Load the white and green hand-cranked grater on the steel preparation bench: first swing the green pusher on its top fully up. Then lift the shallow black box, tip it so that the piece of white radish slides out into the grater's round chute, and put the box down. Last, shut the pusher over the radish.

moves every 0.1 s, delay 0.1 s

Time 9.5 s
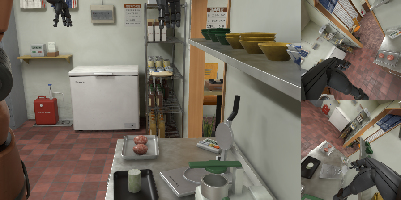C516 R511505449499600500528500596080t513490603i518589604m503590605r489590602e438451392 L416505540499600500472500404081t513510603i518411604m503411605r489410602e350460464

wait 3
Re503502494
hold
Re503502494
hold
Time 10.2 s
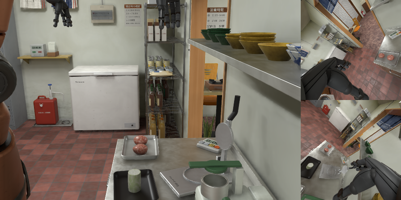C516 R511505449500600500528500596080t513490603i518589604m503590605r489590602e439452390 L416505540499600500472500404081t513510603i518411604m503411605r489410602e350460464

R499499500e503502494
Re503502492 L499499500
hold
Re504503493
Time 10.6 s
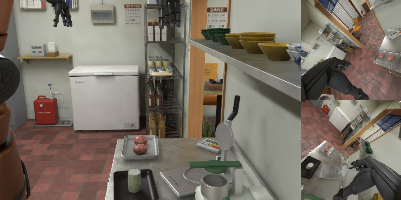C516 R511505449500600500528500596080t513490603i518589604m503590605r489590602e440453388 L416505540499600500472500404081t513510603i518411604m503411605r489410602e350459464

Re505504490
Re505504491
Re505504491
Re506505490
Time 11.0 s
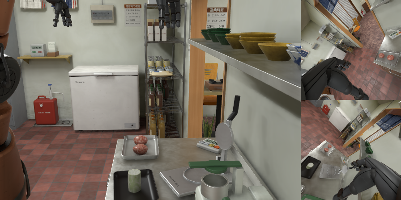C516 R511505449500600500528500596080t513490603i518589604m503590605r489590602e443454383 L416505540499600500472500404081t513510603i518411604m503411605r489410602e350460464

Re507506489
Re508507488
Re509508487
Rt500502501i500498501m500498500r500498500e510509486
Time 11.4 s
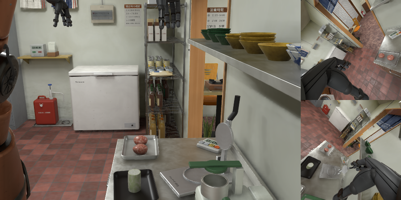C516 R511505449500600500528500596080t513490603i518589604m503590605r489590602e446457378 L416505540499600500472500404081t513510603i518411604m503411605r489410602e350460464

R500503499500501500500t500512501i500488501m500488500r500488500
R501507498501503499500t500511501
R501514496503506497500t500513500i500488500m500488500r500489500
R502522494504508495500t500511500i500490500m500488500r500489500
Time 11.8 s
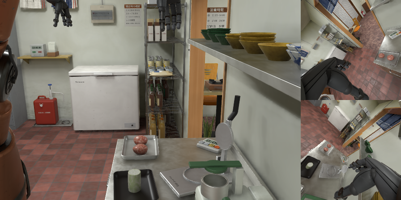C516 R511507449501600501531499595066t513500605i518578606m503579605r490579602e447459374 L416505540499600500472500404081t513510603i518411604m503411605r489410602e350459464

R503528491505510493500t500512500i500489500m500488500r500488500
R503533490506513492500t500508500i500496500m500498500r500493500
R503536490506514491500t500501500m500499500r500498500
R504537491506514491500t500506499i500496499m500497499r500498500
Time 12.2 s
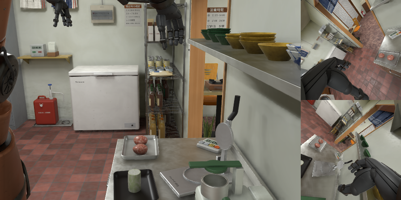C516 R513522445514599508548486586045t513511605i518569605m503570605r490568602e442459369 L416505540499600500472500404081t513510603i518411604m503411605r489410602e350459464

R504537491507514492500t501520496i500487498m500491498
R504537491507514492500t500501500i500499500m500499500 L500500500
R505537490506514491500t500496501i500501501m500499501
R505538490506514491500i500505501e510493534
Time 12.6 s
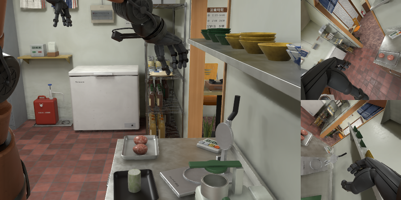C516 R515537441527595513561473574031t513520603i518563605m503565605r490567602e442456375 L415505540499600500472500404081t513510603i518411604m503411605r489410602e350459464

R504532492506512492500e513494543
R503527494505510494500t500499500e512495557
R503521495504509494500e508497579
R503522494504510493500e511509595
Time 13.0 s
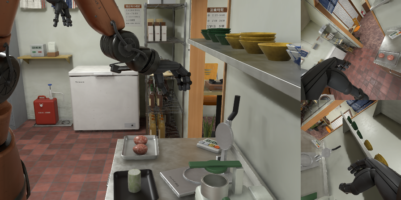C516 R517551437539591515570461560040t513513605i518566605m503565606r490567602e447454401 L416505540499600501472500404081t513510603i518411604m503411605r489410602e350460464

R503526494506511492500e520526591
R503534490506513492500
R502533488506514491500
R501529485507514491500
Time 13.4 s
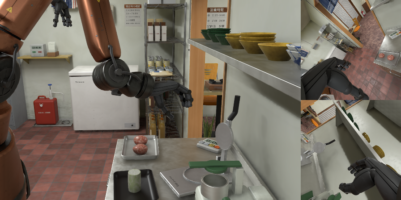C516 R518563434552585514574448543039t513513605i518566605m503565606r490567602e458470434 L415505541499600500472500404081t513510603i518411604m503411605r489410602e350459464

R499525483507514491500
R498524483506514492500
R498524484506514492500
R500523485506513491500
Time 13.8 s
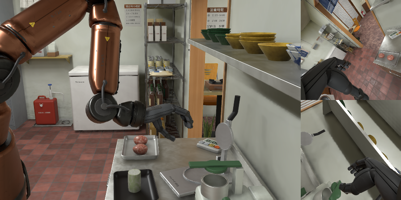C516 R518575426564576509573435521039t513513605i518566605m503565606r490567602e469489444 L416505540499600500472500404081t513510603i518411604m503411605r489410602e350459464

R502525485506512491500
R503525488505510491500
R504523492503507492500
R505519495502504494500
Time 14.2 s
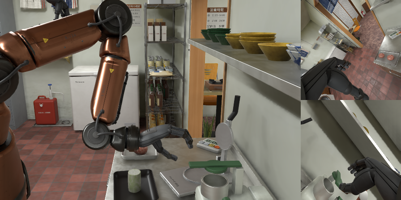C516 R519585421575566503566425504039t513513605i518566605m503565606r490567602e476509446 L416505540499600500472500404081t513510603i518411604m503411605r489410602e350459464

R505513498501501496500
R503507499500500498500
R501503499
hold
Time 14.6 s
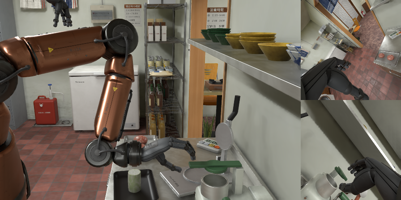C516 R521590419579562502562421501039t513513605i518566605m503565606r490567602e477515446 L416505540499600500472500404081t513510603i518411604m503411605r489410602e350459464

hold
R505501501500500499500
R511502501
R517502500500500499500
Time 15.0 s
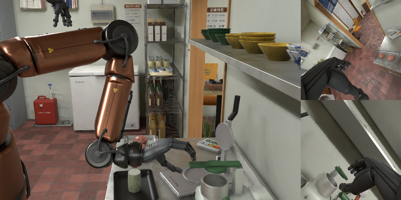C516 R523591420579561502561421501039t513513605i518566605m503565606r490567602e478515446 L415505540499600500472500404081t513510603i518411604m503411605r489410602e350459464

R522500500500500498500
R519492500
R514483500
R509474500
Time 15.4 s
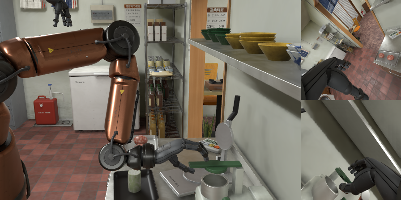C516 R531588420580560502560420502045t513508605i518566605m503565606r490567602e478512444 L416505540499600500472500404081t513510603i518411604m503411605r489410602e350459464

R508466500
R511464500500500500500t500509500
R515466500500500501500t500511500
R520469500500500501500t500512500
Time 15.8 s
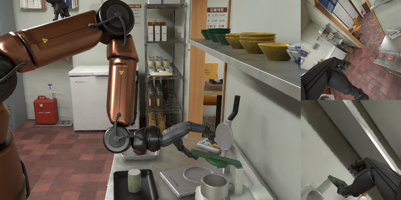C516 R534576420580561502561420502047t512506604i518566605m503565606r490567602e475497442 L415505540499600500472500404081t513510603i518411604m503411605r489410602e350459464

R523471500500500501500t501513500
R526473500500500501500t501514500
R530476500t501514499
R533481501500500501500t500514499
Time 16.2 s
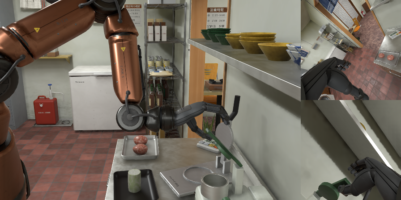C516 R544564420578563502562422502043t513510605i518566605m503565606r490567602e472486436 L415505540499600500472500404081t513510603i518411604m503411605r489410602e350459464

R533485501
R531489501500500501500
R529492500t501511498
R524495500
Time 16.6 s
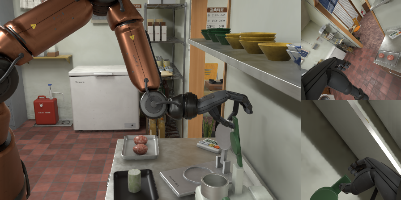C516 R557559420577564502564423502040t512513605i518566605m503565606r490567602e472485434 L416505540499600500472500404081t513510603i518411604m503411605r489410602e350459464

R519498500
R514499500
R509499501t500507499
R505499501500500500500
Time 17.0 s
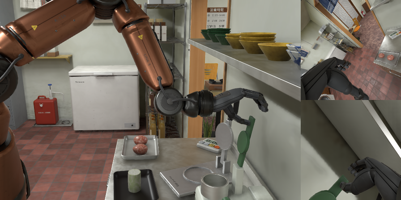C516 R564559420576564502564424502037t513516604i518566605m503565606r490567602e474486433 L415505540499600500472500404081t513510603i518411604m503411605r489410602e350459464

Rt500507499
hold
Rt501508499
Rt501505500i500495500m500495500r500495500
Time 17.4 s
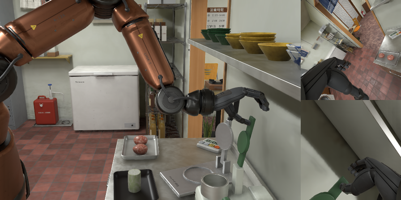C516 R564558421576565502565424502039t512514604i518566605m503565606r490567602e473486433 L415505540499600500472500404081t513510603i518411604m503411605r489410602e350459464

R499502499t501509499m500497499r500493500
R491504499t501508499
R478507499t501509499i500497499m500498499r500495500e496499506
R466508500t500506499i500497499m500498500r500501500e494498508
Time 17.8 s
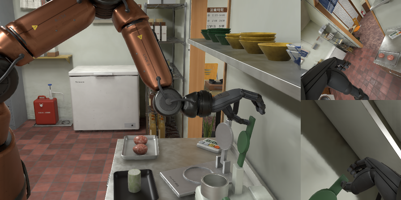C516 R558561420576565502565424502026t513522603i518560605m503562605r490559602e473486434 L416505540499600500472500404081t513510603i518411604m503411605r489410602e350459464

R457511501t500505499i500496499m500497500r500501500
R452514502t500500501i500498500m500500501r500502500
R453519505t499494502i500502501
R456522510
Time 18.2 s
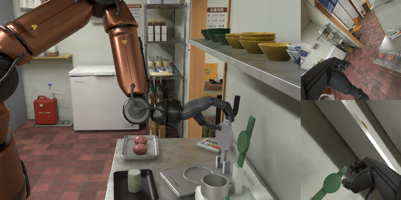C516 R540566422577564502564423502024t513523604i518558605m503561605r490561602e471486439 L415505540499600500472500404081t513510603i518411604m503411605r489410602e350459464

R458525513
R458526515t500498500
R460526517500500501500
R462527520500500503500
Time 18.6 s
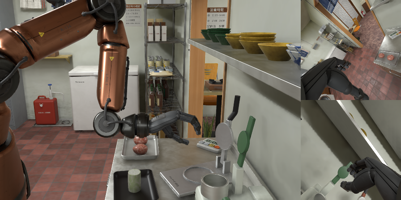C516 R521578428576565502565424502029t512518605i518560605m503561605r490561602e470496448 L416505540499600500472500404081t513510603i518411604m503411605r489410602e350459464

R464527524500499505500
R466527528500499506500
R468526530500499507500
R469526532499499508500
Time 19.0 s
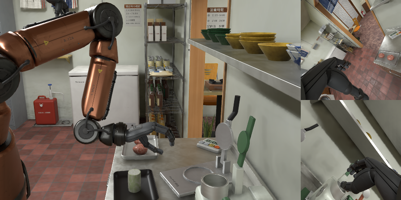C516 R506590440570571503571430503030t512518605i518560605m503561605r490561602e465504458 L416505540499600500472500404081t513510603i518411604m503411605r489410602e350459464

R470526532499498508500
R469526531500498508500
R469526531500499508500
R470526532499499508500
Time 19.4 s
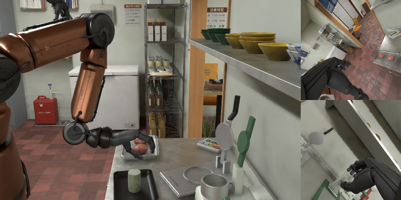C516 R492602455561579503579439505030t512518605i518560605m503561605r490561602e457509465 L416505540499600500472500404081t513510603i518411604m503411605r489410602e350459464

R470527531499498508500
R469527531500498508500
R469526531500499508500
R469526532499498508500
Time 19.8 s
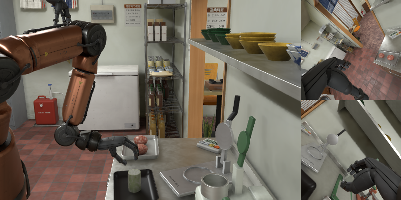C516 R479614469552586504585448507030t512518605i518560605m503561605r490561602e451515471 L416505540499600500472500404081t513510603i518411604m503411605r489410602e350459464

R469526532499498508500
R470526532499498508500
R471527530500499508500
R474528528500499508500
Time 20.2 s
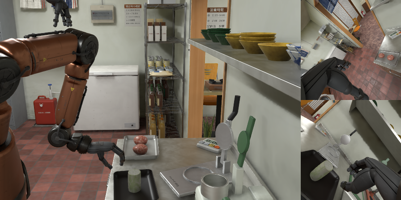C516 R465626483541591504591459509030t512518605i518560605m503561605r490561602e444522475 L415505540499600500472500404081t513510603i518411604m503411605r489410602e350459464

R481530524500498506500
R490531518500499504500e497526501
R499530510500499503500
R505526504
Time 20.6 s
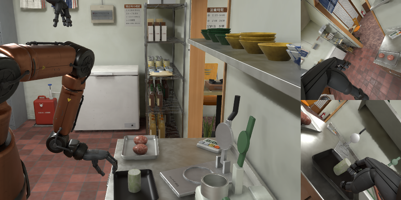C516 R460640491534594504593466511030t512518605i518560605m503561605r490561602e442534476 L415505540499600500472500404081t513510603i518411604m503411605r489410602e350460464

R506518502
R504511500
R502505500
hold
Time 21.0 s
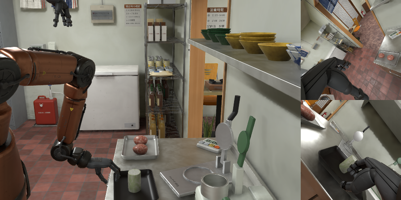C516 R462646492534594504593466511030t512518605i518560605m503561605r490561602e441539475 L416505540499600500472500404081t513510603i518411604m503411605r489410602e350460464

hold
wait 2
R501503500
R504508500
R506513500
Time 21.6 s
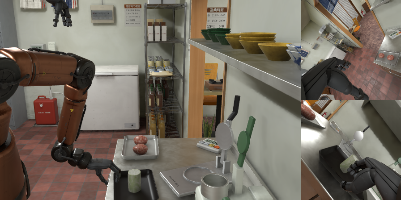C516 R463648492534594504593466511030t512518605i518560605m503561605r490561602e442540475 L415505540499600500472500404081t513510603i518411604m503411605r489410602e350460464

R507516500
R506516499
R505514500
R503509501
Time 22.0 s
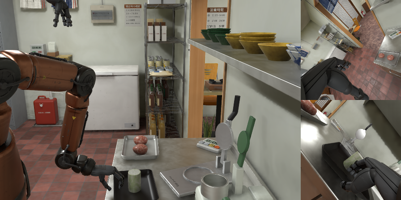C516 R465654492534594504593466511030t512518605i518560605m503561605r490561602e441547474 L416505540499600500472500404081t513510603i518411604m503411605r489410602e350460464

R502505500
hold
hold
R500500500t500505500i500495500m500495500r500494500
hold
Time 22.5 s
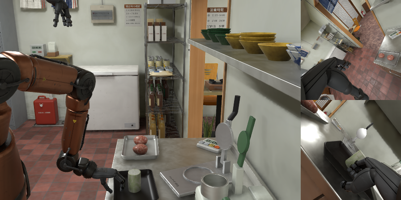C516 R466656492534594504593466511030t512518605i518560605m503561605r490561602e441548473 L416505540499600500472500404081t513510603i518411604m503411605r489410602e350460464

Rt500505500i500494500m500494500
Rt500505500i500494500m500494500r500494500
Rt500504500i500494500m500494500r500494500
Rt500504500i500494500m500494500r500494500
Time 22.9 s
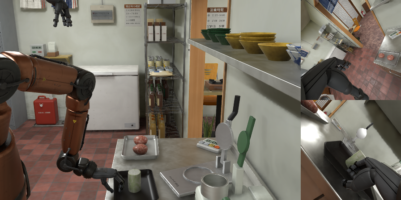C516 R466656492534594504593466511016t512524605i518553606m503554606r490554603e441548473 L416505540499600500472500404081t513510603i518411604m503411605r489410602e350460464

Rt500505500i500494500m500494500r500494500
Rt500505500i500494500m500494500r500494500
Rt500505500i500494500m500494500r500494500
Rt500505500i500495500m500494500r500495499
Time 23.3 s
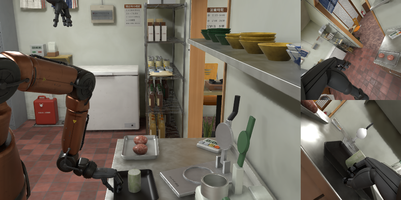C516 R466656492534594504593466511004t513530605i518546606m503547606r489546603e441548473 L416505540499600500472500404081t513510603i518411604m503411605r489410602e350460464

Rt500505500i500496499
Rt501507498i500495498m500497498r500494500
Rt502518492i499489495m500495496
Rt504528485i498484492m501492495r501495498
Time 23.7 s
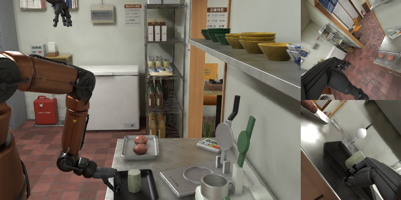C516 R466655492534594504593466511000t513531605i518543606m503544606r489543603e441548473 L416505540499600500472500404081t513510603i518411604m503411605r489410602e350460464

Rt504530483i498483491r502492496
Rt504530484i498483491m501492496
R500498499500500501500r502493497
R501496500500500502500
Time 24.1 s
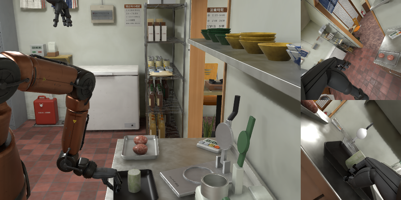C516 R466655492533594504594467512000t513532604i517542605m504542605r490541603e442548473 L415505540499600500472500404081t513510603i518411604m503411605r489410602e350460464

R502492500500501502500m500494497
R502490500500501503500
R502489500500500503500
R502491500500500503500
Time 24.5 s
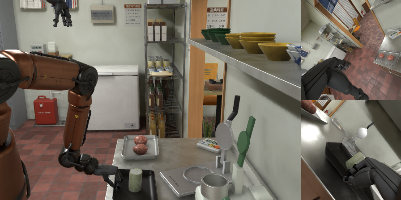C516 R466652492530595504595470512000t513533604i517542605m504542605r490541603e444543473 L416505540499600500472500404081t513510603i518411604m503411605r489410602e350460464

R502493500500500502500
R501495500
R501496500500500501500
R501497500
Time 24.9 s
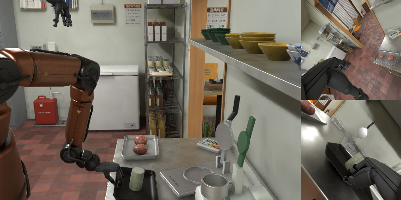C516 R467650492527596504595472512000t513533604i517542605m504542605r490541603e446539473 L416505540499600500472500404081t513510603i518411604m503411605r489410602e350460464

R501496500500501501500
R501496500500501501500
R501496500500500501500
R501497500500500501500
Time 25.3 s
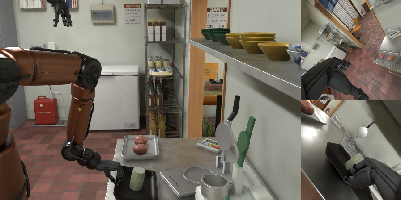C516 R468648492526597503596474512000t513533604i517542605m504542605r490541603e447538473 L416505540499600500472500404081t513510603i518411604m503411605r489410602e350460464

R501497500500500501500
hold
R500497499500500501500
R500497499
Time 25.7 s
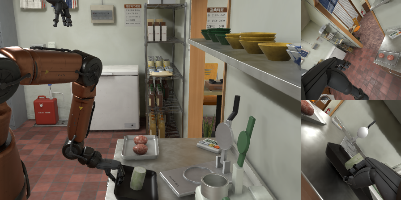C516 R468648492524597503596476512000t513533604i517543605m504542605r490541603e448536473 L416505540499600500472500404081t513510603i518411604m503411605r489410602e350460464

R501497500t503528485i499482491m500495498r500494496
R501498500
R501498500500500501500
R501498500
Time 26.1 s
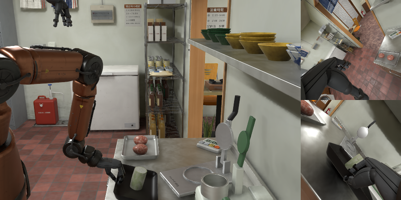C516 R468647492523597503596476512000t513533604i517543605m503542605r489540602e448535473 L416505540499600500472500404081t513510603i518411604m503411605r489410602e350460464

hold
R500498499
R500497500
R501497500500500501500
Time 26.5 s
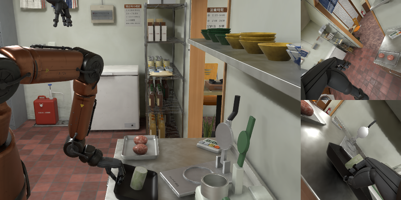C516 R468646492523597503597477512000t513533604i517543606m503542605r489540602e449534473 L416505540499600500472500404081t513510603i518411604m503411605r489410602e350460464

hold
R501498499
R501498500
R501498500t502528485i498480490r502494497
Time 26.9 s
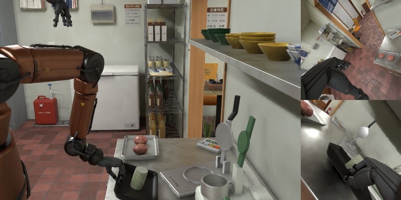C516 R469645492522597503597478512000t513533604i517543606m503542605r489540602e449533472 L416505540499600500472500404081t513510603i518411604m503411605r489410602e350460464

R500498500499501501500
hold
R500499500500500500500
hold
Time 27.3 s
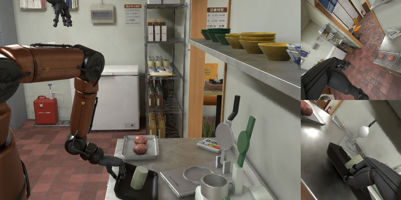C516 R469645492521598502597479512000t513533604i518543606m503542605r489540602e450533472 L416505540499600500472500404081t513510603i518411604m503411605r489410602e350460464

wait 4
R500499499t501528485m500496498
R501498499
R501498500
R500499500500500501500
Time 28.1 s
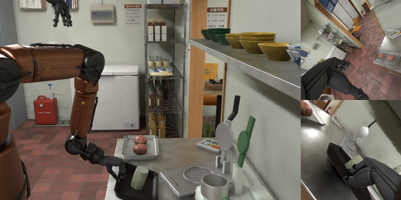C516 R469645492521598502597478512000t513533604i518543606m503542605r489540602e450532472 L416505540499600500472500404081t513510603i518411604m503411605r489410602e350460464

R500499500
hold
R500498500
hold
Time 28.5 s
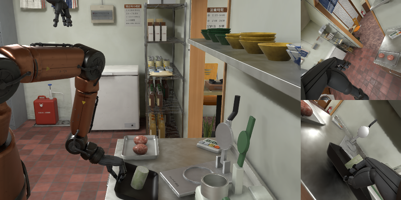C516 R469644492520598503597479512000t513533604i518543606m503542605r489540602e450532472 L416505540499600500472500404081t513510603i518411604m503411605r489410602e350460464

R501499500
R501499499
Rt500527486r502493496
R500499500
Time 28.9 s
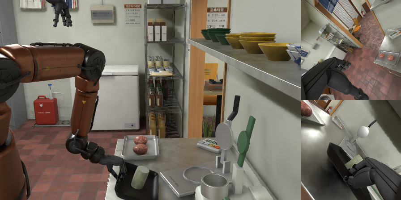C516 R470644492520598503597479512000t513533604i518543606m503542605r489540602e450531472 L416505540499600500472500404081t513510603i518411604m503411605r489410602e350460464

R500499500
hold
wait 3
R500499500500500501500
R500498500
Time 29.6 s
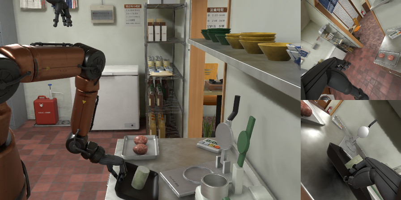C516 R470644492520598503597480512000t513533604i518543606m503542605r488540602e451531472 L416505540499600500472500404081t513510603i518411604m503411605r489410602e350460464

hold
R500499499
hold
hold
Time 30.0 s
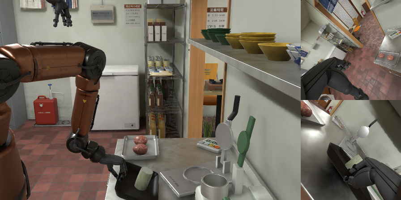C516 R470644492519598503597480512000t513533604i518543606m503542605r488540602e451531472 L416505540499600500472500404081t513510603i518411604m503411605r489410602e350460464

R500499500t500527486i497479489m501497499r503492496
R501498500
hold
hold
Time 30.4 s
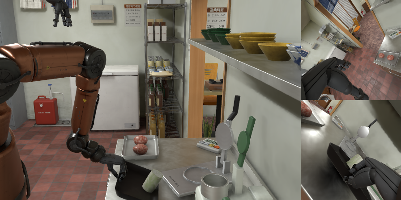C516 R470643492519598503597480512000t513533604i518543606m503542606r489539602e451530472 L416505540499600500472500404081t513510603i518411604m503411605r489410602e350460464

hold
R500499500
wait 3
R500499500500500499500
R499498500500500496500
R499498499500500491500
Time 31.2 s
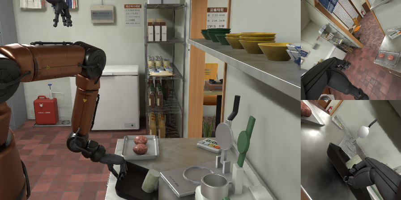C516 R470643493522598503597478512000t513533604i518543606m503542606r489539602e450531472 L416505540499600500472500404081t513510603i518411604m503411605r489410602e350460464

R498498499501501487500
R497498500501501484500
R498497500501500483500
R498493499501501484500
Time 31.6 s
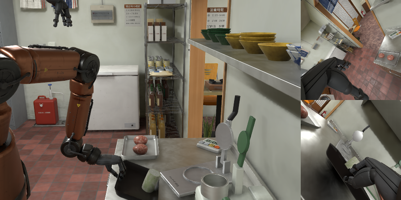C516 R470642492540592503591460511000t513533604i518543606m503542606r489539602e442538475 L416505540499600500472500404081t513510603i518411604m503411605r489410602e350460464

R499488498501501487500t499527486r503491495
R501481496500502491500
R502475493500503495500e503484501
R503467491500505497500e510473499
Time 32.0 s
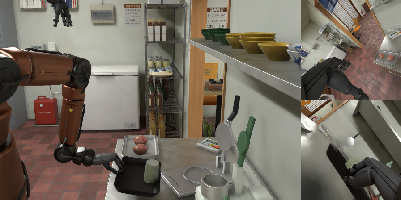C516 R471634491554584502584446508000t513533604i518543606m503542605r488539602e439536477 L416505540499600500472500404081t513510603i518411604m503411605r489410602e350460464

R505462488500505499500e512465498
R506459485500506500500e511460496
R507457482500506500500
R509456478500506500500
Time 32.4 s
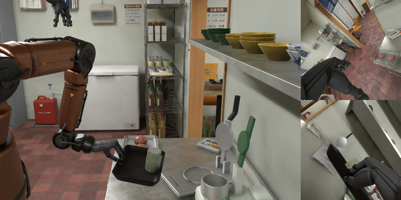C516 R473619485554584498584446502000t513533604i518543606m503542605r488539602e444519474 L416505540499600500472500404081t513510603i518411604m503411605r489410602e350460464

R511457475500507500500
R513459471500508500500i497478488m500498499r504490495
R515462468500507501500
R517466466500507501500
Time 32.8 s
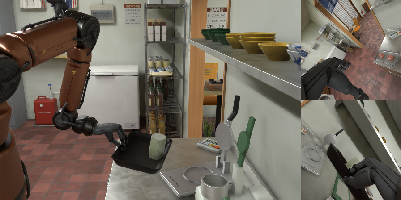C516 R478601474553585493585447493000t513533604i518543606m503542605r488538602e450500467 L416505540499600500472500404081t513510603i518411604m503411605r489410602e350460464

R518470464500507501500
R519476463500506502500
R519481464500506502500
R520486466501506502500e517481473
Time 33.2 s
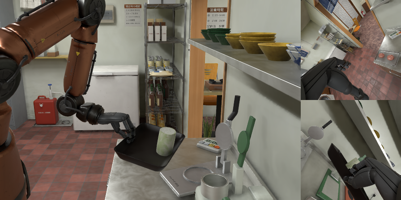C516 R486589458549587489585450485000t513533604i518543606m503541605r488537602e456487455 L416505540499600500472500404081t513510603i518411604m503411605r489410602e350460464

R519489467501505502500
R517493472500504501500
R513496478500503501500
R508497486500502501500
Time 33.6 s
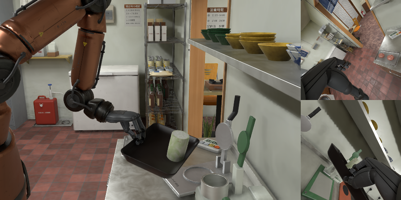C516 R494585443544589487586454478000t513532604i518543606m503541605r488537602e462482445 L416505540499600500472500404081t513510603i518411604m503411605r489410602e350460464

R505498492t498527486m500499499r504491494
hold
R500499499
hold
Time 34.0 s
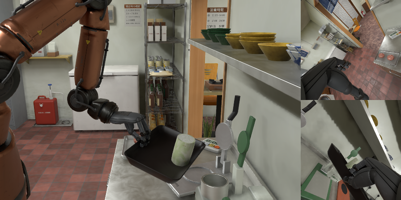C516 R495585441544589487586454477000t513532604i518543606m503542605r489537602e463481444 L416505540499600500472500404081t513510603i518411604m503411605r489410602e350460464

hold
R500499500500500500500
R501498499501500501500
R502497498501499503500
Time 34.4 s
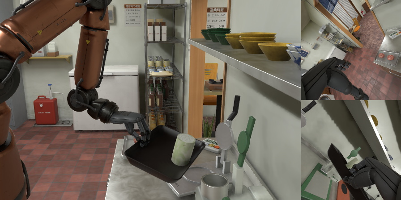C516 R495585441543589487586455477000t513532604i518543606m503542605r489537602e463481443 L416505540499600500472500404081t513510603i518411604m503411605r489410602e350460464

R503497498501498505500
R504496498502498506500
R505495497502498507500m501500500
R505495497502498508500
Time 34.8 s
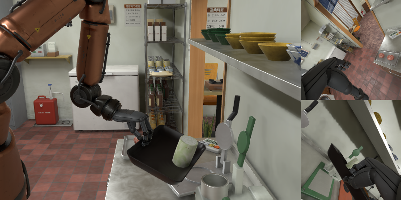C516 R497584440536593491590463478000t513532604i518543606m503542605r489537602e463475436 L416505540499600500472500404081t513510603i518411604m503411605r489410602e350460464

R505496498502497508500
R505496498502497506500
R504496498502498505500
R502497499501499503500
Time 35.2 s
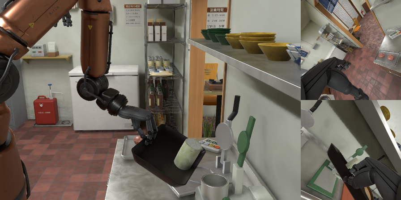C516 R499582439525597495595475480000t513532604i518543606m504542605r489538602e462470428 L416505540499600500472500404081t513510603i518411604m503411605r489410602e350460464

R501498500501499502500
R501499500500500501500
R500499499
hold
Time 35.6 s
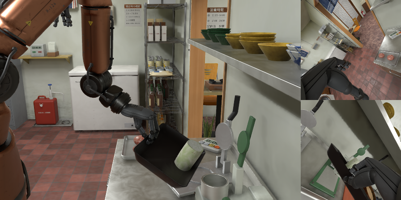C516 R499582439522598496596478481000t513532604i518543606m504542605r489538602e462469426 L416505540499600500472500404081t513510603i518411604m503411605r489410602e350460464

hold
R500498500500500500500
R501497499501500501500
R502496498502500503500
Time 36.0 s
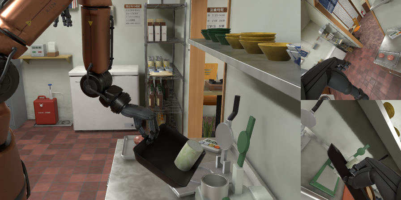C516 R499582439521598496596479481000t513532604i518543606m504542605r489538602e462468425 L416505540499600500472500404081t513510603i518411604m503411605r489410602e350460464

R503494497502500505500
R504493497502500506500
R505491498502500506500
R505491498503500506500
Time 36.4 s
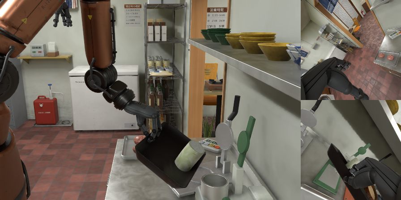C516 R500580438513599500597488480000t513532604i518543606m504542605r489538602e459464419 L416505540499600500472500404081t513510603i518411604m503411605r489410602e350460464

R506491497503500506500
R505491497503500506500
R504492498502500505500
R503494499502500504500
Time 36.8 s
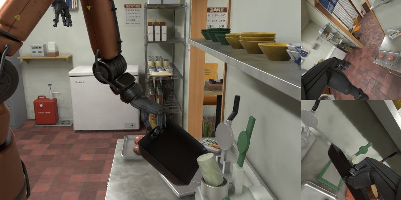C516 R503576438503600504598498479000t513532604i518543606m504542605r490537601e457461413 L416505540499600500472500404081t513510603i518411604m503411605r489410602e350460464

R502496499
R501498499501500501500i497477487m499500500
hold
Rt497527487m500492495r502492495
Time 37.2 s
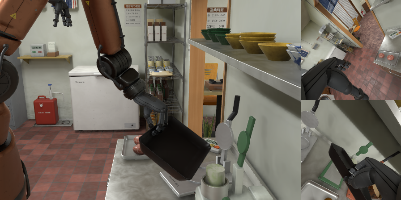C516 R503575437500600506598501480000t513532604i518543606m504542605r490537601e456460411 L416505540499600500472500404081t513510603i518411604m503411605r489410602e350460464

hold
R499501501m501494496r502493496
R496503504500499499500t498528486i497478488m501496498r499498498
R492507508500498498500
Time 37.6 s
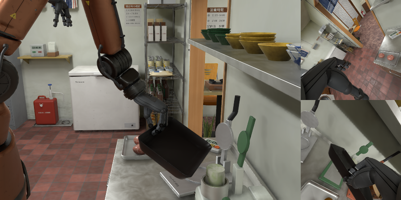C516 R503575438500600506598501480000t513531605i518542605m503540604r491536601e456461412 L416505540499600500472500404081t513510603i518411604m503411605r489410602e350460464

R485514514499497497500
R478522521499495496500t499529485r501494496
R473528527499493494500
R472532529499493494500r502492495
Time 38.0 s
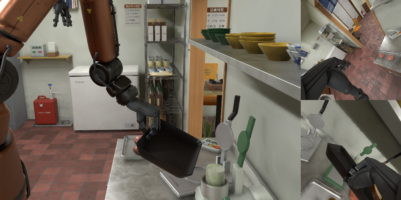C516 R496583445505600505599496486000t512531605i518541605m503540604r489538601e461467424 L416505540499600500472500404081t513510603i518411604m503411605r489410602e350460464

R474536531499492493500
R477538531499491492500r503491495e510546551
R479540530499491492500e505551549
R481541529499491492500r503493496e498553547
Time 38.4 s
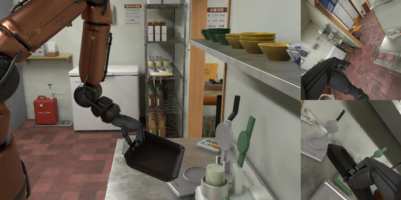C516 R485599459515599505599485499000t512531605i518541605m503540604r490537601e465487446 L416505540499600500472500404081t513510603i518411604m503411605r489410602e350459464

R481542529499490491500r499499498e492555544
R481542529499490491500
R482541529499491491500r501495497
R482541529499490491500
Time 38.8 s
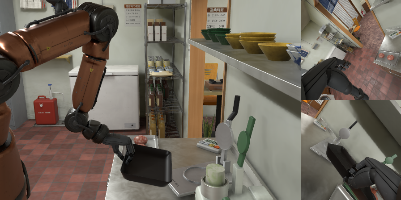C516 R477620474529595506594470515000t512532604i518541605m503541605r489540601e459511464 L416505540499600500472500404081t513510603i518411604m503411605r489410602e350460464

R482542529499490492500
R482542529499491492500m501495497r503492496
R483541526499491492500
R485540523499492493500
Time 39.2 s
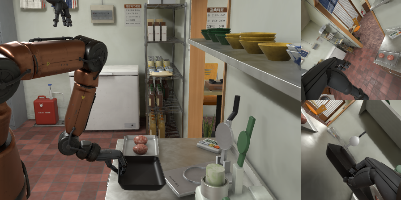C516 R470636485539592509588460527000t512531604i518541605m504541604r489538601e448534473 L416505540499600500472500404081t513510603i518411604m503411605r489410602e350460464

R489536517499494495500
R493532511500496497500
R497525506
R499517501
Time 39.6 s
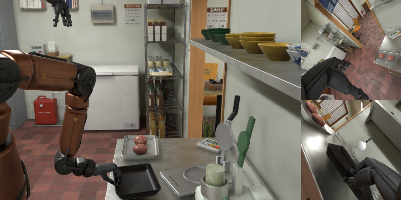C516 R466652492544589511583455534000t512531604i518541605m504541604r489538601e441549473 L416505540499600500472500404081t513510603i518411604m503411605r489410602e350460464

R500510499
R500505500t500522490i498484492m500496498r502495497
Rt499508498i499494498m500499500r501498499
Rt500499500i500501500m500501500r500501500
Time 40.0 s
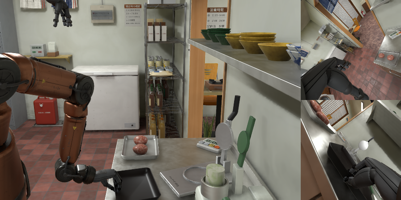C516 R466656492544589512583455534000t512531605i518542605m504541604r490538601e440552473 L415505540499600500472500404081t513510603i518411604m503411605r489410602e350460464

Rt500497500i500503500m500503500r499504500
Rt500495500i501507501m500505500r500503499
Rt500489499i500516500m500513500r499515500
Rt500489499i500517498m500513501r500513501
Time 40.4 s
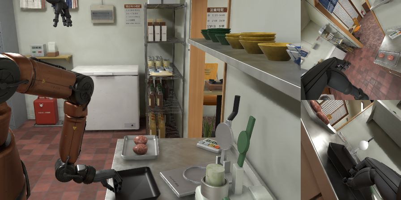C516 R466656492544589511583455534008t512526605i518547607m504546605r489543601e440552473 L416505540499600500472500404081t513510603i518411604m503411605r489410602e350460464

R500500499t500495500i500512498
Rt500501500i500505499r501507501
Ri500500501m499502500
hold
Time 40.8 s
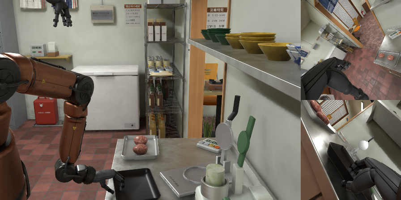C516 R466656492544589511583455534023t513521604i518558605m504556605r489555602e440552473 L415505540499600500472500404081t513510603i518411604m503411605r489410602e350460464

hold
R498494500r500501500
R497486500
R495475499e505478504
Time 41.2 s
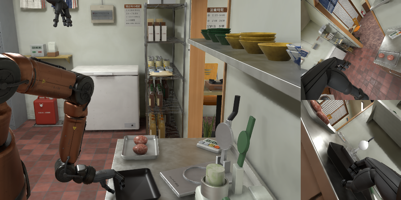C516 R466653492544589511583455534022t512522604i518557606m503557605r490557602e440550473 L416505540499600500472500404081t513510603i518411604m503411605r489410602e350460464

R494465499
R498458497500500499500
R504455493500501498500t500494500i500505500m500506500r500506500
R513457485501502498500t500482500i500517500m500517500r500513501
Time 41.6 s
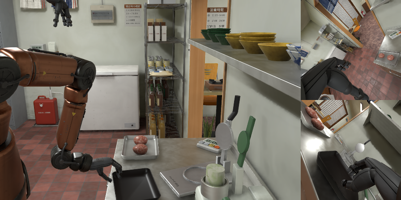C516 R465638491545589511582454534022t512522604i518557606m503557605r490557602e443534475 L416505540499600500472500404081t513510603i518411604m503411605r489410602e350459464

R521460478501504497500t500480500i500519500m500517500r500519500
R526464472501505495500t500485500m500514500r500514500
R528465470502505494500r500509499
R528466470502505495500e519477487
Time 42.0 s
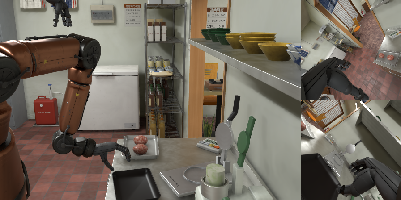C516 R474621481550586510581449528059t512503605i518576606m503575605r490575602e450520472 L416505540499600500472500404081t513510603i518411604m503411605r489410602e350459464

R528466470502505495500
R528466469502505495500
R528466469502505495500
R529465469501505494500
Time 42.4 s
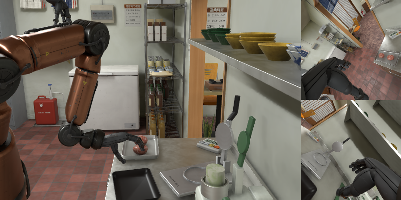C516 R488604465558581509579442520062t512502605i518576606m503576605r490577602e457509465 L416505540499600500472500404081t513510603i518411604m503411605r489410602e350460464

R529465469501504494500
R528466469502505495500
R528466469502505495500
R528466470502505494500
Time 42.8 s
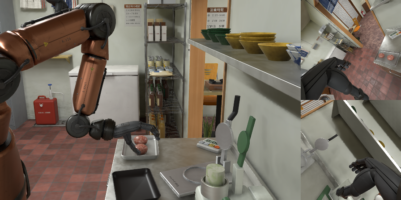C516 R501588451565576506575435513062t512502605i518576606m503576605r490577602e463497456 L416505540499600500472500404081t513510603i518411604m503411605r489410602e350460464

R528465470502505494500
R528465470502505495500
R528466469502505495500
R530468470502504495500
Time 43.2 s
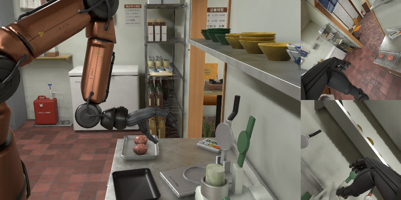C516 R512575440570571504571430506062t512502605i518576606m503576605r490577602e466485444 L416505540499600500472500404081t513510603i518411604m503411605r489410602e350460464

R533471472501503496500
R539478476501503497500
R543485480
R547489482
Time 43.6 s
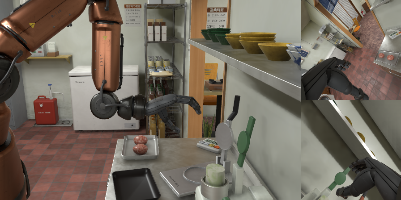C516 R528564428574567502567426501062t512502605i518576606m503576605r490577602e467478432 L415505540499600500472500404081t513510603i518411604m503411605r489410602e350460464

R549492483
R547495487
R543499492500500501500
R537505497500500502500
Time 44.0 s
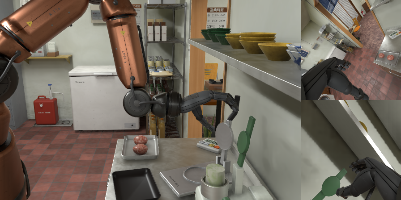C516 R549561421574567502567426501062t512502605i518576606m503576605r490577602e472480428 L416505540499600500472500404081t513510603i518411604m503411605r489410602e350460464

R531509500500500503500
R519513501
R507515501500500502500
R500513500
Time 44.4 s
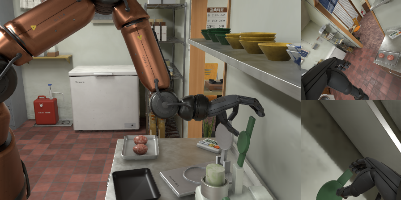C516 R561566421571570502570429501062t512502605i518576606m503576605r490577602e476486429 L416505540499600500472500404081t513510603i518411604m503411605r489410602e350460464

R498509500
R498504499
hold
hold
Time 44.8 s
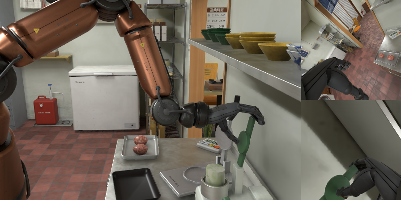C516 R560569421571571502571429501062t512502605i518578605m503576605r490577602e477488429 L416505540499600500472500404081t513510603i518411604m503411605r489410602e350460464

R494500500i500498500
R488500499500500501500
R478500499i500496500
R468499499500500502500
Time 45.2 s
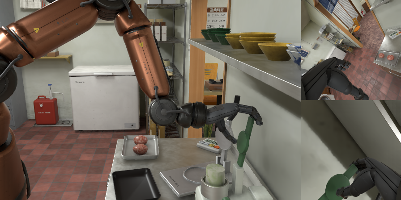C516 R557569421570571502571430501064t512502605i518581605m503576605r490577602e475486429 L416505540499600500472500404081t513510603i518411604m503411605r489410602e350460464

R462501499499500502500i499493501
R461504499499500502500i499492501
R463509499500500503500i499491501
R465513499500500503500
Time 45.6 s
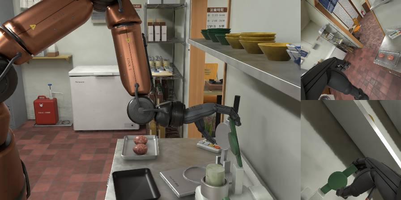C516 R542570421568573501573432501063t512502605i518579605m503577605r490577602e472482430 L415505540499600500472500404081t513510603i518411604m503411605r489410602e350460464

R466518498500500503500i500493501
R468522499500500503500i500494501
R472526499
R476528499500500502500
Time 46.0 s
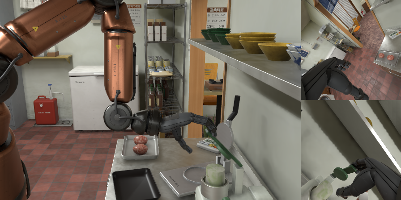C516 R527580420565576501576435501063t512502605i518577605m503578606r490577602e474488434 L416505540499600500472500404081t513510603i518411604m503411605r489410602e350460464

R481529499500499503500
R485528499500500503500
R490524500500500502500m501498499
R494519500m501497499
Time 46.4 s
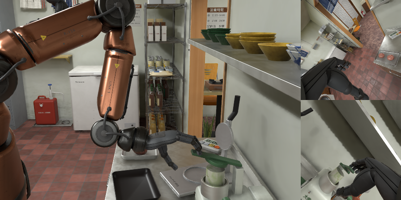C516 R521590420563578501578437501063t512502605i518577605m503578605r490577602e478500438 L416505540499600500472500404081t513510603i518411604m503411605r489410602e350460464

R496513500500500501500
R497508500i500493501
hold
hold
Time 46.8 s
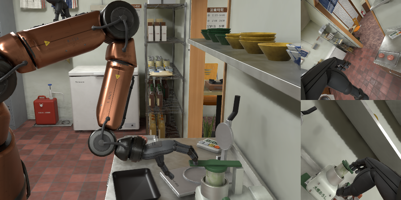C516 R520595420562578501578438501062t512502605i518577606m504577605r490577602e479504439 L416505540499600500472500404081t513510603i518411604m503411605r489410602e350460464

Ri500494500
Rm500498501
R498500501t500493500i499501501m499505501r500506500
R495496501t500487499i499508500m499512501r500510500
R490492503i499510500m499515500
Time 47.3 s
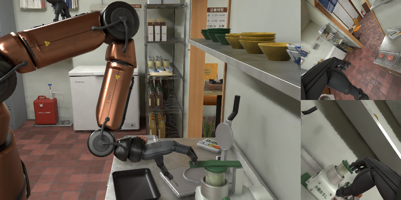C516 R519594420562579501579438501071t512496605i517579606m503581606r489582602e479503439 L416505540499600500472500404081t513510603i518411604m503411605r489410602e350460464

R480487510500500496500i500510498m500510500r500506500
R471485519500500492500m500503499r500504500
R466488526500500489500i501503499
R467492528500500488500e479521536
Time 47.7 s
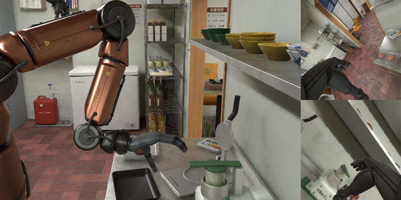C516 R508588428569572501572431501080t512489603i517588604m503590605r489590602e475504446 L415505540499600500472500404081t513510603i518411604m503411605r489410602e350460464

R475496522500500490500e475519538
R485498514500500494500e479511527
R493498506501500497500e488504514
R498499501e496502504
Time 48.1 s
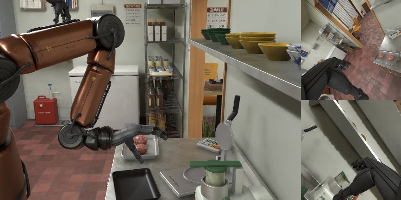C516 R500587435577564502564423501080t512489603i518589604m503590605r489590602e466510458 L415505540499600500472500404081t513510603i518411604m503411605r489410602e350460464

hold
hold
hold
hold
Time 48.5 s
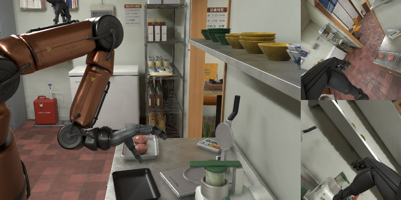C516 R500587435577564502564423501080t512489603i518589604m503590605r489590602e466510458 L416505540499600500472500404081t513510603i518411604m503411605r489410602e350460464

hold
hold
R500500500
hold
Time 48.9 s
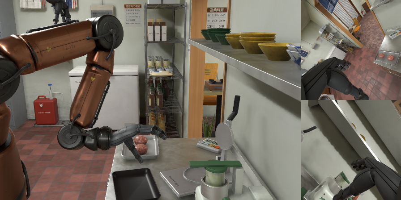C516 R500587435577564502564423501080t512489603i518589604m503590605r489590602e466510458 L416505540499600500472500404081t513510603i518411604m503411605r489410602e350460464

hold
hold
hold
hold
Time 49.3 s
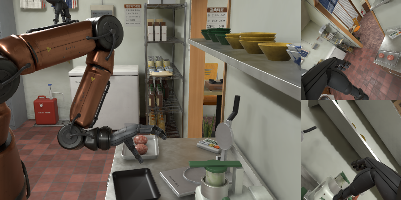C516 R500587435577564502564423501080t512489603i518589604m503590605r489590602e466510458 L416505540499600500472500404081t513510603i518411604m503411605r489410602e350460464

done
